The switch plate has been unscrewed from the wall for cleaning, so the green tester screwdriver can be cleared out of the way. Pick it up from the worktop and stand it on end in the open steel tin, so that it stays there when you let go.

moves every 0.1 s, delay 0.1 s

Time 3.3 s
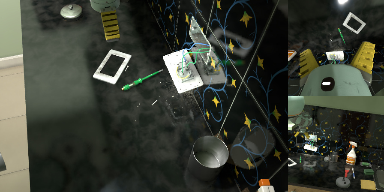C554 R480623399501600500471500596087e451569369

hold
R500502500
R500505500e500505500
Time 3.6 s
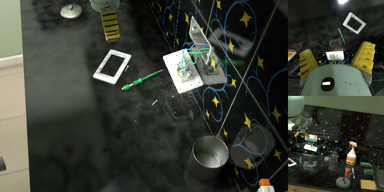C554 R480624399501600500471500596087e451569370

R500510500e500511500
R500515500e500516500
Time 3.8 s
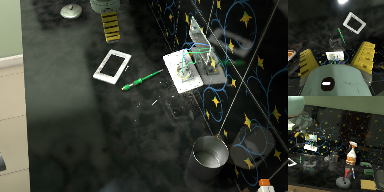C554 R480626399501600500471500596087e451571370

R500520500e500519500
R500524500e500521500
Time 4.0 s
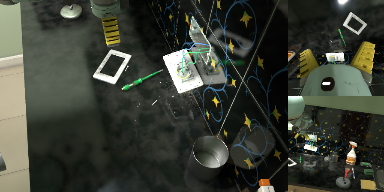C554 R480630399501600500471500596087e451575370

R499525500e500522500
R499523500e499522500
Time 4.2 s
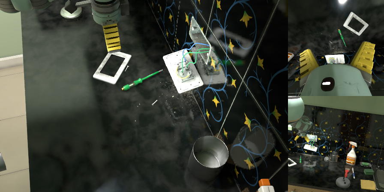C554 R480636399501600500471500596087e451580370

R500521500e500522500
R500522499e500522500
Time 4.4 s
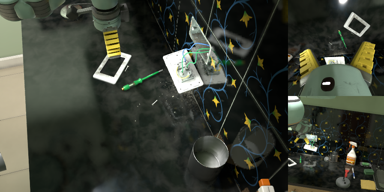C554 R480640399501600500471500596087e451583370

R500522499e500522500
R500522500e500521500
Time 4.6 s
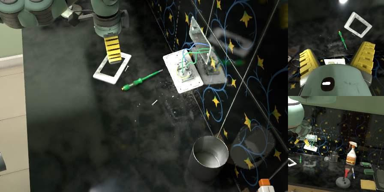C554 R480646399501600500471500596087e451590370

R500520501e500520500
R500520500e500521500
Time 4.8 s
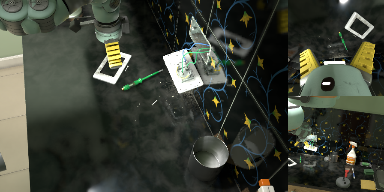C554 R480649399501600500471500596087e451592370

R500521500e500522500
R500522500e500522500
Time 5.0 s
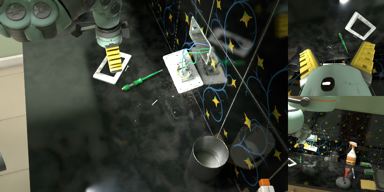C554 R480654399501600500471500596087e451597370

R500521500e500521500
R500521500e500521500
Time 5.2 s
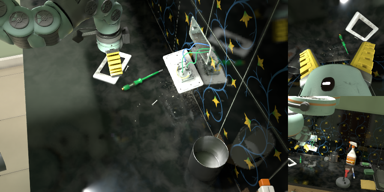C554 R480660399501600500471500596087e451604370

R500521500e500521500
R500520500e500521500
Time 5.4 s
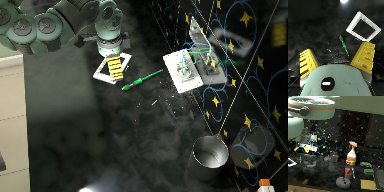C554 R480663399501600500471500596087e451606370

R500521500e500521500
R500521500e500521500
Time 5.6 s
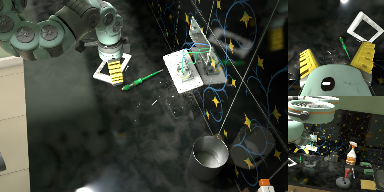C554 R480669399501600500471500596087e451613370

R500520500e500521500
R500519500e500520500
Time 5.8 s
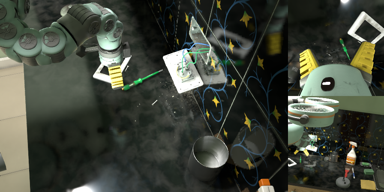C554 R480672399501600500471500596087e451615370

R500516500e500519500
R500511500e500515500
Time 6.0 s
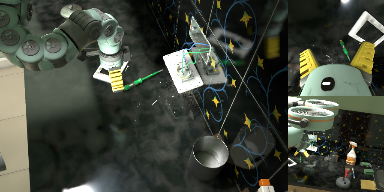C554 R480677399501600500471500596087e451622370

R500506500
hold
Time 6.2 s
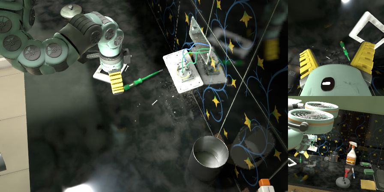C554 R480678399501600500471500596087e451624370

hold
hold
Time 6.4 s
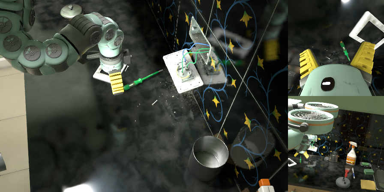C554 R480678399501600500471500596087e451624370

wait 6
R501500500500500500489
R504501503501497498500
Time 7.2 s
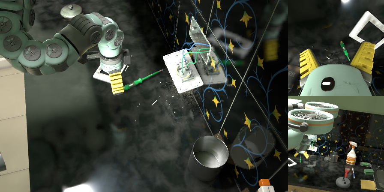C554 R480678399501600500471500596087e451624370

R508502507502493496469e500504502
R511503510503490494500e499508505
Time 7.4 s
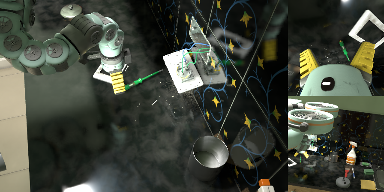C554 R481679400503600501468500595087e451624370

R514504512504488492464e498508505
R514504512504488492500e497507504
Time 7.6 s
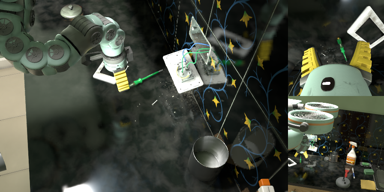C554 R484679403507600504461499592075e451625371

R512504511504489492500e497508504
R509502508503492494500e497505502
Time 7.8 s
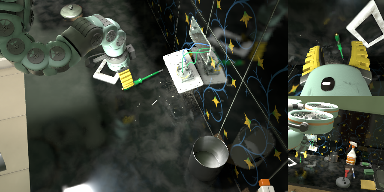C554 R487680405513599508452499588059e451627372

R506501504501494495500
R504500503
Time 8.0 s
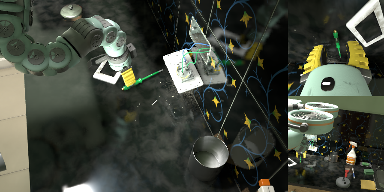C554 R488681407516598510448499585050e450628372

hold
hold
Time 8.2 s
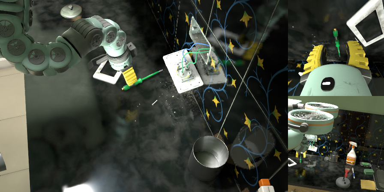C554 R489681407517598511446500584050e450628372

hold
R502510501501500500494
R504520502501499500488
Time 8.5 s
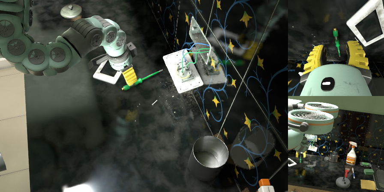C554 R489681407518598511446500584050e450628372

R505527503
R505530504500499500487
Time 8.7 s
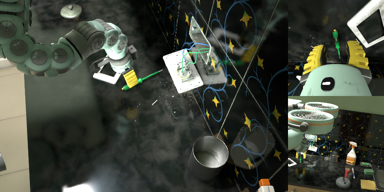C554 R490687408517598512445499584050e452632374

R503527503
R503521501
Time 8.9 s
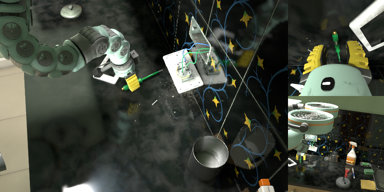C554 R491693409517598512445499583043e453635375

R502514501
R501508501
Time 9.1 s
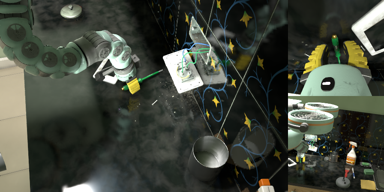C554 R492697409517598512445499583038e453636376

hold
R499502500
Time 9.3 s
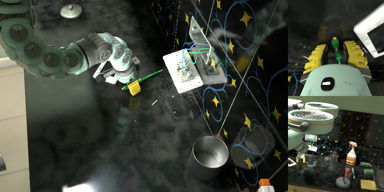C554 R492698409517598512445499583038e453637376

hold
R499502500500500500462
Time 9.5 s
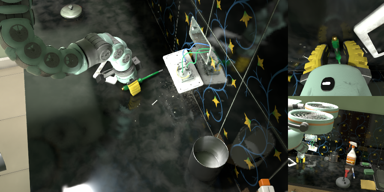C554 R492699409517598512445500583038e453637376

hold
hold
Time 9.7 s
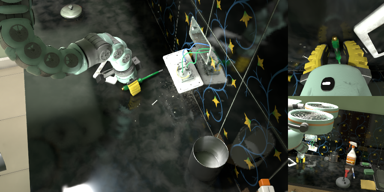C554 R492699409518598512445500583038e453637376

hold
hold
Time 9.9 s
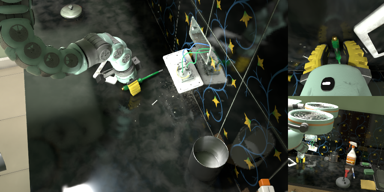C554 R492698409518598512445500583038e453637376

hold
hold
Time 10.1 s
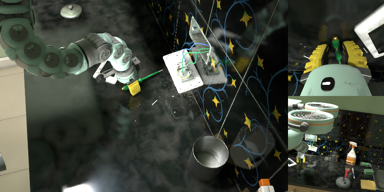C554 R493698409518598511445501583026e453637376

hold
R498501502
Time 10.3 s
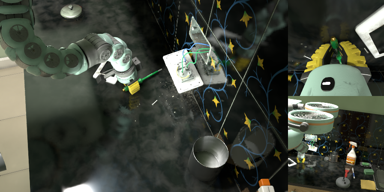C554 R493699409518598512445500583014e453637376

hold
hold
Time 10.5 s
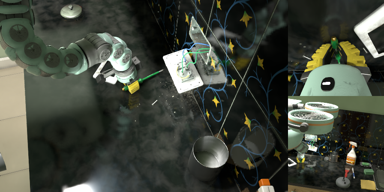C554 R492698409518598512445500583013e453637376

hold
hold
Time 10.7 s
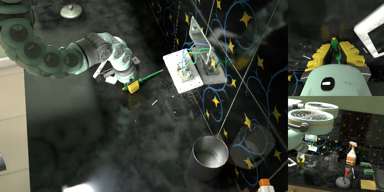C554 R492698409518598512445500583012e453637376

R500494500
R500486497
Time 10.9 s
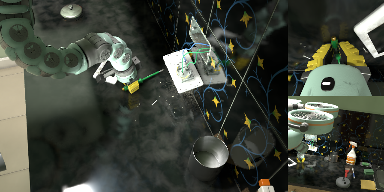C554 R492698409517598512445500583012e453637376

R501483483496496500500
R502485467490492501500
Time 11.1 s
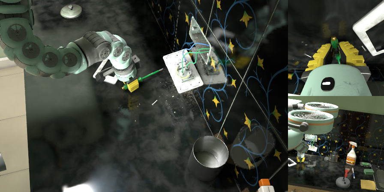C554 R492695409518598512445500583011e453635375

R503485456487489501500e497487487
R504482452487487501500e491493489
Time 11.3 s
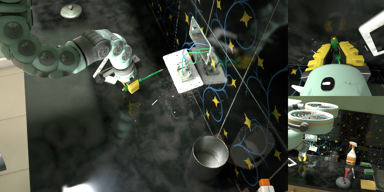C554 R493691400517599504438507578011e453630371

R505480451487487501500e491494490
R507479451487488500500e493495491
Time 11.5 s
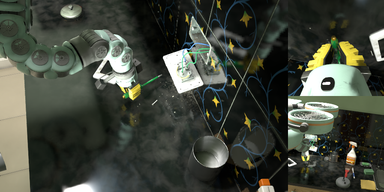C554 R494687389516599496431514571011e451629368

R508477452487488500500e495491489
R509476451487488500500e497490488
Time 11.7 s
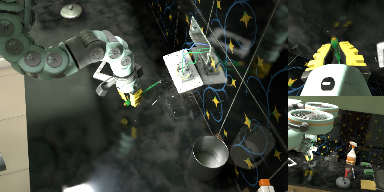C554 R495683381517598490427519565011e450628367

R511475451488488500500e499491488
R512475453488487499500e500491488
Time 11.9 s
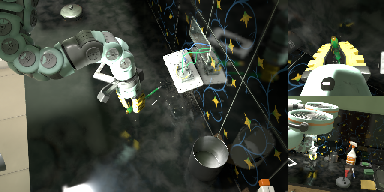C554 R498676368519596481420527554011e449625363

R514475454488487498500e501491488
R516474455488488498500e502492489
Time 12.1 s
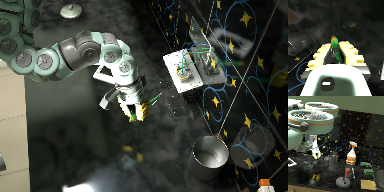C554 R501671358522594475415532543011e449623361

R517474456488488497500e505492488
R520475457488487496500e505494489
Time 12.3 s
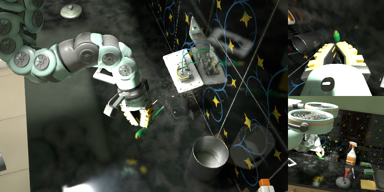C554 R505665349526591469412536532000e450621358

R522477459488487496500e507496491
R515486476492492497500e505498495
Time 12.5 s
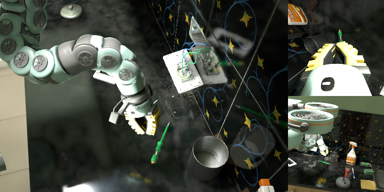C554 R508661341531588465411540523000e451621357

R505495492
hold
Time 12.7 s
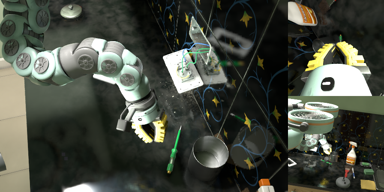C554 R512657335536585462411543514000e453620356

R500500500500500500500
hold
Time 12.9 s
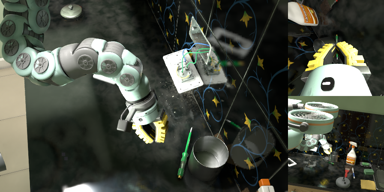C554 R512657335536585462411544514000e453620356

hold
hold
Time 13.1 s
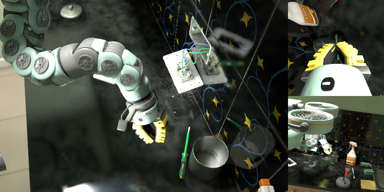C554 R512657335536585462411543514000e453620355

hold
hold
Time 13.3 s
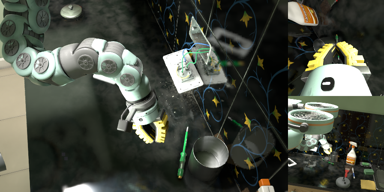C554 R512657335536585462411543514000e453620356

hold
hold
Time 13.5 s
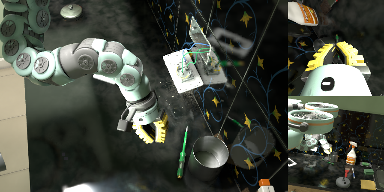C554 R512657335536585462411543514000e453620356

R500503500e500503500
R500509500e500510500
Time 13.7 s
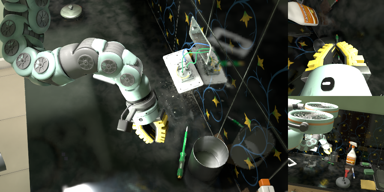C554 R512658335536585462411543514000e453620356

R500517500e500517500
R500523500e500521500
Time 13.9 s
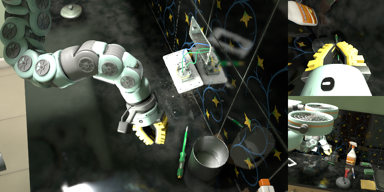C554 R512661335536585462411543514000e453624356

R500527500e499524501
R500525500e500524501
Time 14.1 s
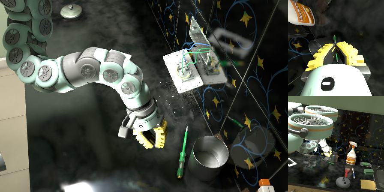C554 R512666335536585462411543514000e453626356

R500521501e500521500
R500520500e500520500
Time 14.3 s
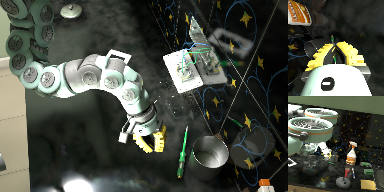C554 R512671335536585462411543514000e452632356

R500519500e500520500
R500520500e500520500
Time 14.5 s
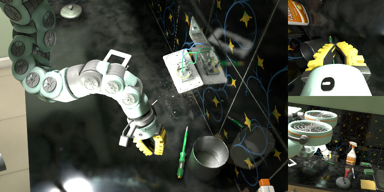C554 R512676335536585462411543514000e452636356

R500520500e500520500
R500519500e500519500
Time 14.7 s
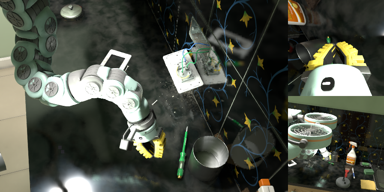C554 R512681335536585462411543514000e452643356

R500513500e501517499
R500506500e501510499
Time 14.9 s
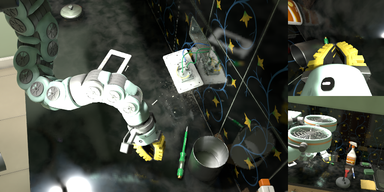C554 R512684335536585462411543514000e452645356

hold
hold
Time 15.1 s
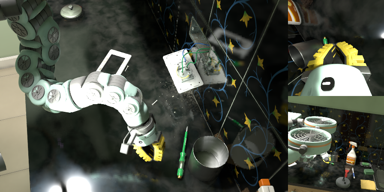C554 R512685335536585462411544514000e453647356

hold
hold
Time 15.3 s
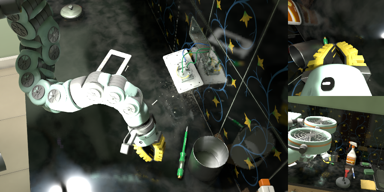C554 R512685335536585462411543514000e453647356

R502500499504501500526
R505500497508503500533
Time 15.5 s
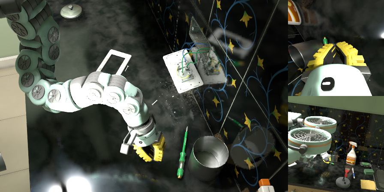C554 R512685335535586462411543514000e453647356

R507500494511505501500
R509501494514506502540
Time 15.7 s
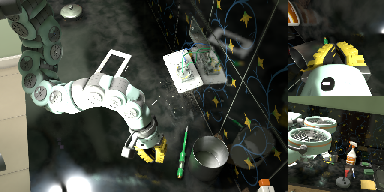C554 R514685334534589470411541522009e456647354

R510500493515507502532
R510499494515507502530
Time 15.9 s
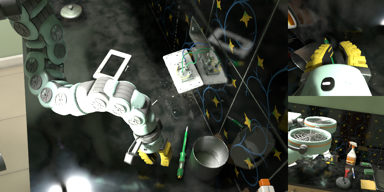C554 R516685332530593479412536531028e461646352

R509499494515506503500
R509500494515507504516
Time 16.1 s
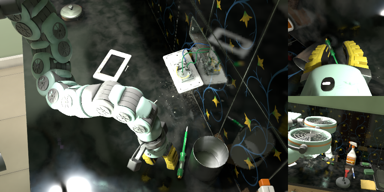C554 R518685331528595488413530539045e466644350

R509500494514507504500
R509499494513507504500
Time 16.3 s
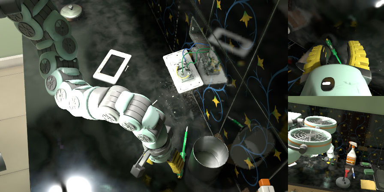C554 R520685330525597496414524545054e469643350

R508499494512507504500
R507499496511506504500
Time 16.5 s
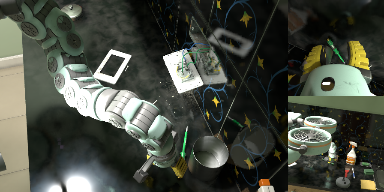C554 R522685329521598504416516552054e475640349

R504499497509505504500
R503500498506503503500
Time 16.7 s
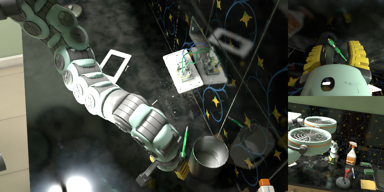C554 R523685328518597513418508557054e482634348

hold
hold
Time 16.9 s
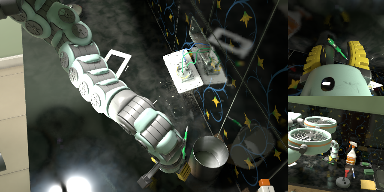C554 R524685328517597515418505558054e484633347

R499500500500501500500
hold
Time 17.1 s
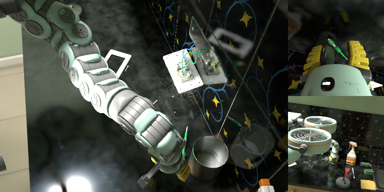C554 R523685328517597515419505558054e484633347

R500500500500500500500
R501501500
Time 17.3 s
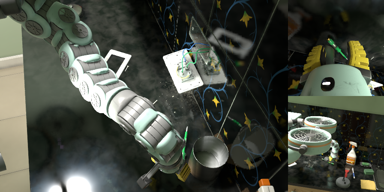C554 R523685328517597515419505558054e484633347

R502507498501500501500
R504513497501499501500
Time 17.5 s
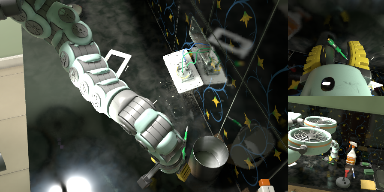C554 R524686327517597516419504558054e486632347

R505517498501499501500
R505519497501499501500e513494493
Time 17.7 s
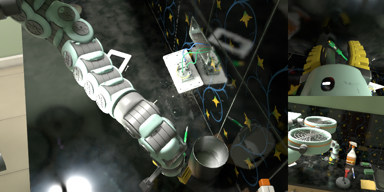C554 R525690327516597517418503557054e489631347

R504518498501499502500e511493490
R503515499
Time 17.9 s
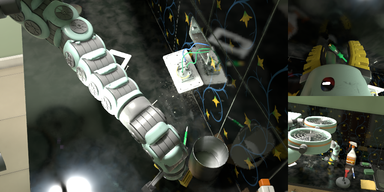C554 R526694326514597518418501557054e492629345

R502512501
R502508501
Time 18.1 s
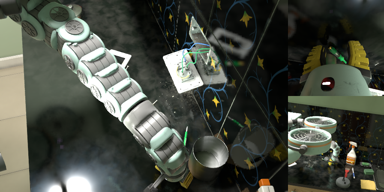C554 R526697327513597518417501557054e492629344

R500505502500501499497
R497502504500503499500
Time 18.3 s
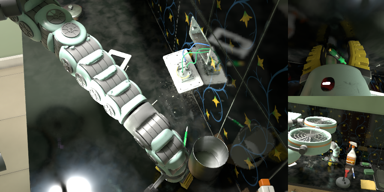C554 R527698327514597518418501557054e492630343

R495501506500506500493e497507516
R491501507500510500500e490514518
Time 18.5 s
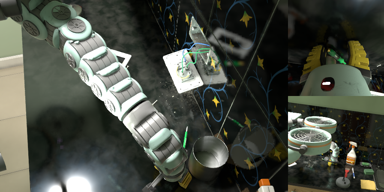C554 R526698328515597517420502561054e491631346

R488501508499512501487e489511520
R489500509499513501500e491503520
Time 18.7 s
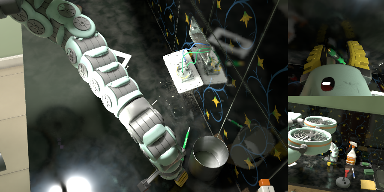C554 R524698329516597516425501566046e490633349

R490500511500512500497e494498519
R492500512500511500500e496495519
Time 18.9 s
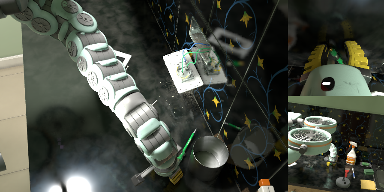C554 R521698332518597514433501574041e487633355

R494499509499509500500e500492516
R496499506499507500500e505488511
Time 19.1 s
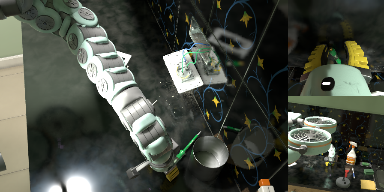C554 R519698334519597512439502579041e487631358

R497499505500505500500e505487507
R499500503
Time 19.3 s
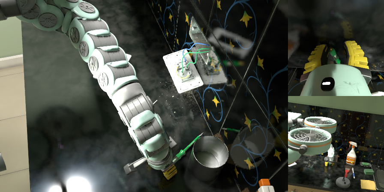C554 R519698335520597512441502581041e487630359

hold
R499500500
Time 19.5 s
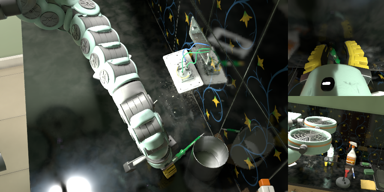C554 R518698336520597512442502581041e488628360

hold
hold
R505500500500498501496
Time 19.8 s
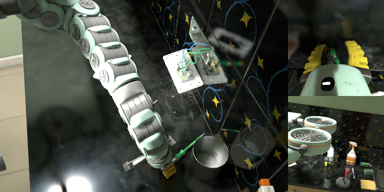C554 R518698336520597512442502581041e488628360

R511501501500496502500
R516501505499494502500
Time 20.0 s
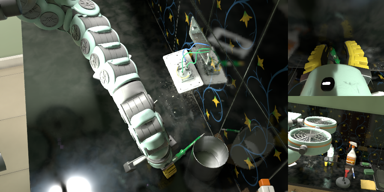C554 R519698336519598512441502581041e489629360

R518501508499494501500
R515501508499496501496
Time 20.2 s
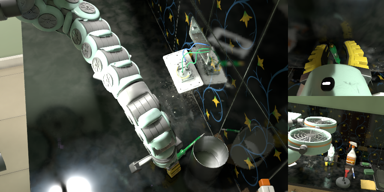C554 R524698337516598512437501577039e491631360

R510501505499497501493
R506503503
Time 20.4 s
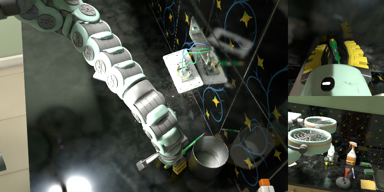C554 R526698339515598512435501576037e492631361

R501506501
hold
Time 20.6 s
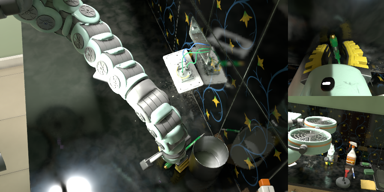C554 R527698339514598511434501575034e493632361

R500506501500500499490
R500506501500500499490
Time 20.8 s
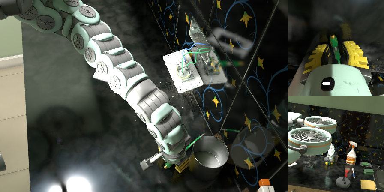C554 R527698339514598512434501575034e493632361

R500506501500500499490
R500507501500500499490
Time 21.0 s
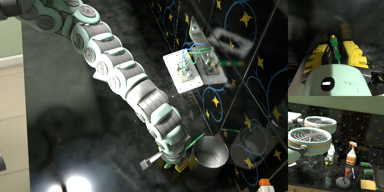C554 R527698339514598512434501575030e493632360

R500507501500500499490
R500507501500500499490
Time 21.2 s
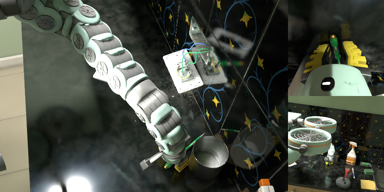C554 R527698339514598512434500575026e493632360

R500507500499500499480
R500507500499500499500
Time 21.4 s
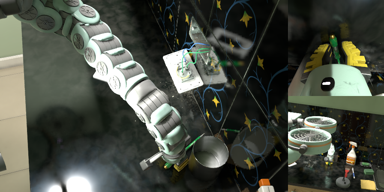C554 R527698339514598513434500575022e493632360

hold
R503506496
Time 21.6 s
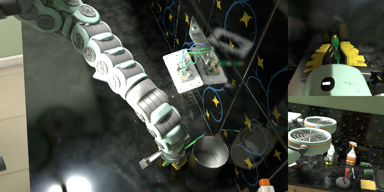C554 R527698340513598513434499575013e493632361

hold
hold
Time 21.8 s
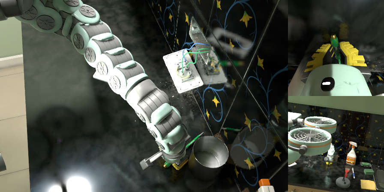C554 R527698340514598512434500575012e493632360

R500504500
R500500500
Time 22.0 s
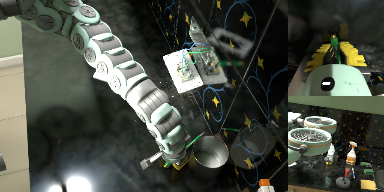C554 R527698340514598512434501575012e493632361

R500493500
R498486498500499500500
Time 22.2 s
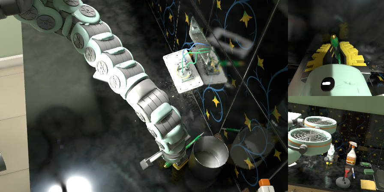C554 R527698339515598512434501575012e493631361

R491480489497496501500
R483478480494493501500
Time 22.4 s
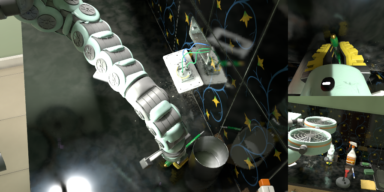C554 R527694339515598511433502574012e492629361

R483482481494493501500
R490486486496493501500
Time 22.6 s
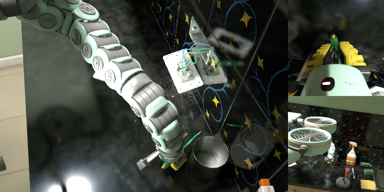C554 R522689334514599507429505570012e489627360

R495486487496495500500
R493488487496495500500e484506489
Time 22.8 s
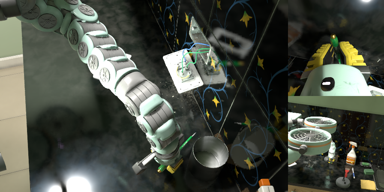C554 R521687332513599505426507567012e488627360

R492489489497494500500e481509485
R492485487495492501500e485504485
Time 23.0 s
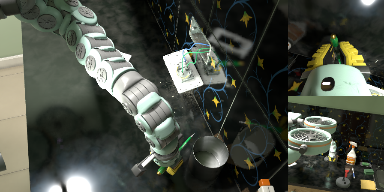C554 R520683328513599501423509563012e483629356

R496475483493489500500e487498484
R501470481491486499500e491497482
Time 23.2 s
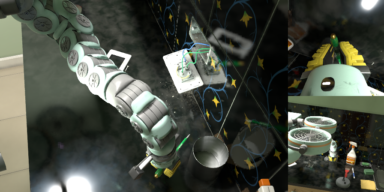C554 R518679325513599498419512557012e480628353

R505471481490486499500e498495487
R511471485490486498500
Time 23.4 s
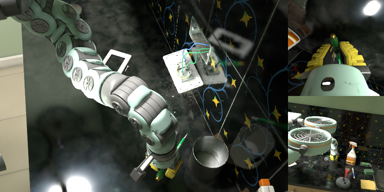C554 R519672321514599492413517547012e480627350

R517471488490486498500
R520472490489486497500
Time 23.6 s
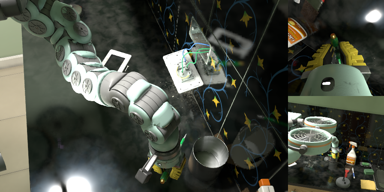C554 R521666318517598486409521536012e482624350

R524474494489486496500
R525477496489487496500
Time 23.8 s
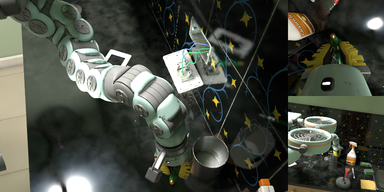C554 R526660316521596480406526524012e485622351

R527479499489487496500
R526481500488487495500
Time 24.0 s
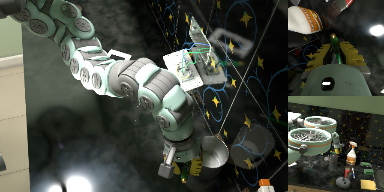C554 R532655316526593475405530513012e488620352

R525483501488487494500
R524485502488488494500
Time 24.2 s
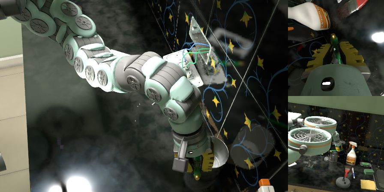C554 R538651316533589470406534500012e490620354

R522487503488489493500
R519490503488489493500
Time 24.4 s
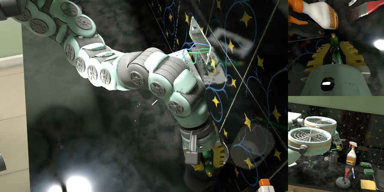C554 R541648316538586466408537491012e490620355

R516492502488489493500
R512494502488489492500
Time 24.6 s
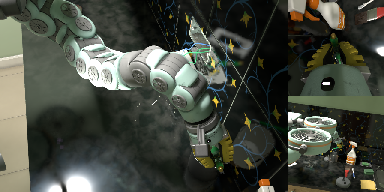C554 R547645317547579461412541477012e490623356

R509495502487490491500
R504498501488491492500
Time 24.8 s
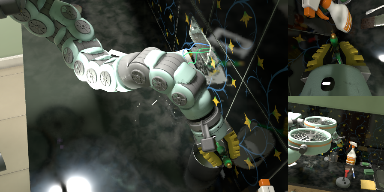C554 R549644318553574459415543469012e488625355

R501500501489493493500
R498500500491494494500
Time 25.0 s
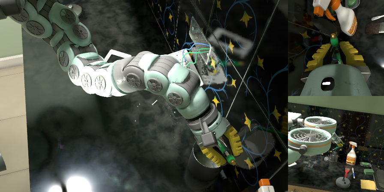C554 R550643318562565455422545458012e483631355

R497501501493495495500
R498501500496497497500
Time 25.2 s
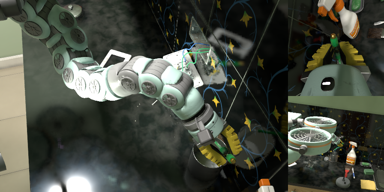C554 R549643318566559454425546451012e480633354

R499501500
R500499499500500499500
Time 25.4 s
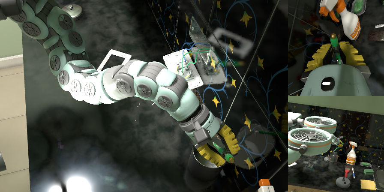C554 R549644318568557454427546449012e479634354

hold
hold
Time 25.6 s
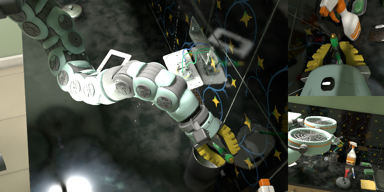C554 R549644318568557454427546449012e478634353

R500503504497501501500
R500509508493502502500
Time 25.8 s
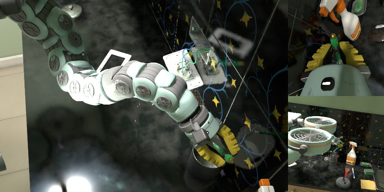C554 R549644318568557453427546449012e478635354

R500518512489503503500
R500528514487503504500
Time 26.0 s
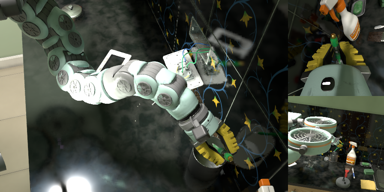C554 R549646320566554448425541448012e478638357

R500532514487503504500
R501534513488504504500
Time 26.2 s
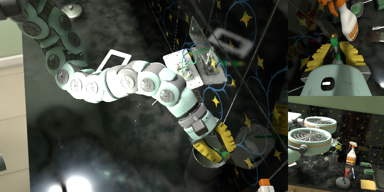C554 R549653323563551442423533446012e477643362

R502530510491503503500
R501525507494502503500
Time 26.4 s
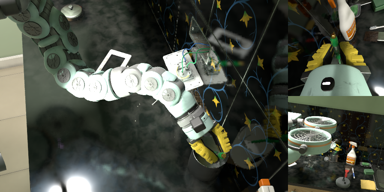C554 R549659326561548437421528445012e478645364

R500518503
R501511502499500500500
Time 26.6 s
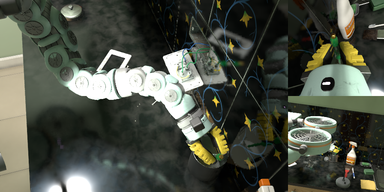C554 R549665327559546434420523445012e478649368

R500507500
hold
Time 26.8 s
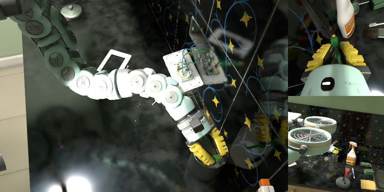C554 R549668327559545433420523445012e478650369

hold
hold
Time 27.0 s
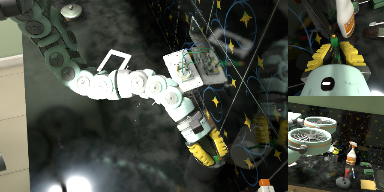C554 R549668328559546433420523445012e478650369

R499500500500501500531
hold
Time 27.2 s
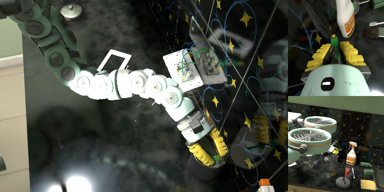C554 R549668328559545433419523445012e478650369

R500500500500500500500
hold
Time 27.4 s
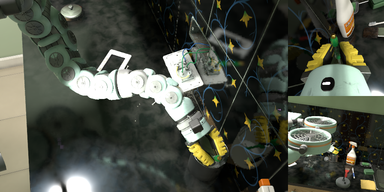C554 R549668328559545433419523446014e478650369

hold
hold
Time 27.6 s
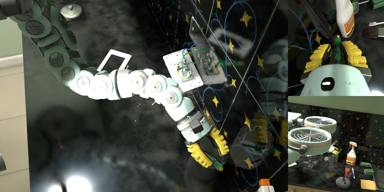C554 R549668328559545433420523445033e478650369

R500500500500500500517
R499498502
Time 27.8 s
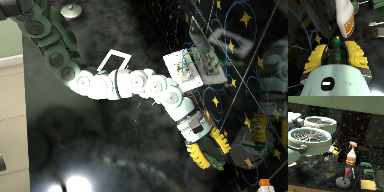C554 R549668328559545433419523445043e478650369

R496495505500500500517
R491491507
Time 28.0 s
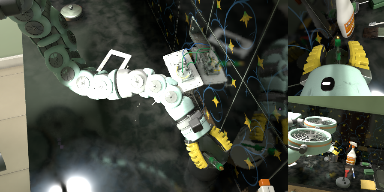C554 R548667329559545433420523446059e477650368

R487486510500500500524
R482481513
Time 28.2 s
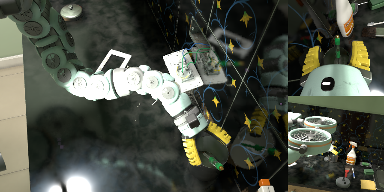C554 R546665330559545433420524445068e476650368

R478477515500500500515
R478477513
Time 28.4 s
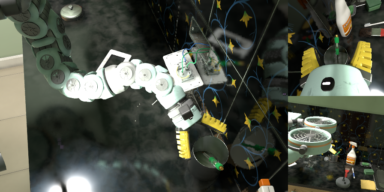C554 R542660333559545433420524445083e472649366

R480480511
R484484508
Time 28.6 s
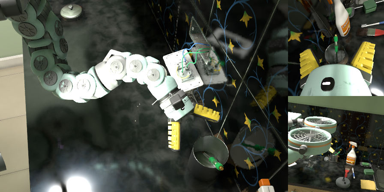C554 R536654337559545433420523445087e467646365

R489489506
R494493504
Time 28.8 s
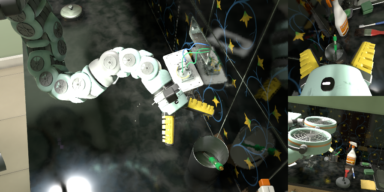C554 R533652338559545433420523445087e466645364

hold
hold
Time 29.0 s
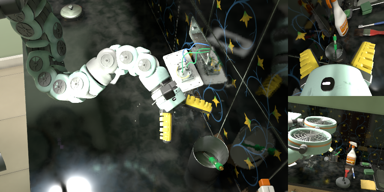C554 R532651338559545433420523445087e465644364

R500499500
R500499500
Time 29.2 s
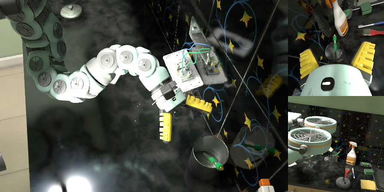C554 R532651338559545433419523445087e465644364

hold
hold
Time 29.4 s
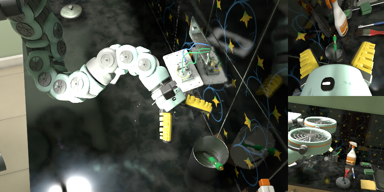C554 R532651338559545433419523446087e465644364

hold
hold
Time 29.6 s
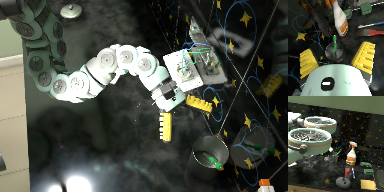C554 R532651338559545433419523445087e465644364

hold
hold
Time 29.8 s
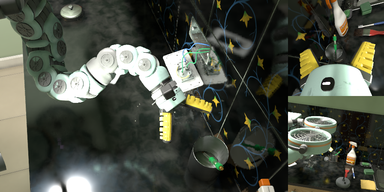C554 R532651338559545433419523445087e465644364

hold
hold
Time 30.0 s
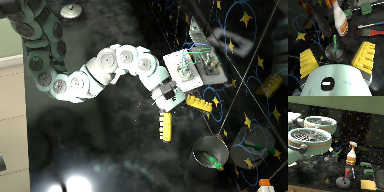C554 R532651338559545433419523445087e465644364

done
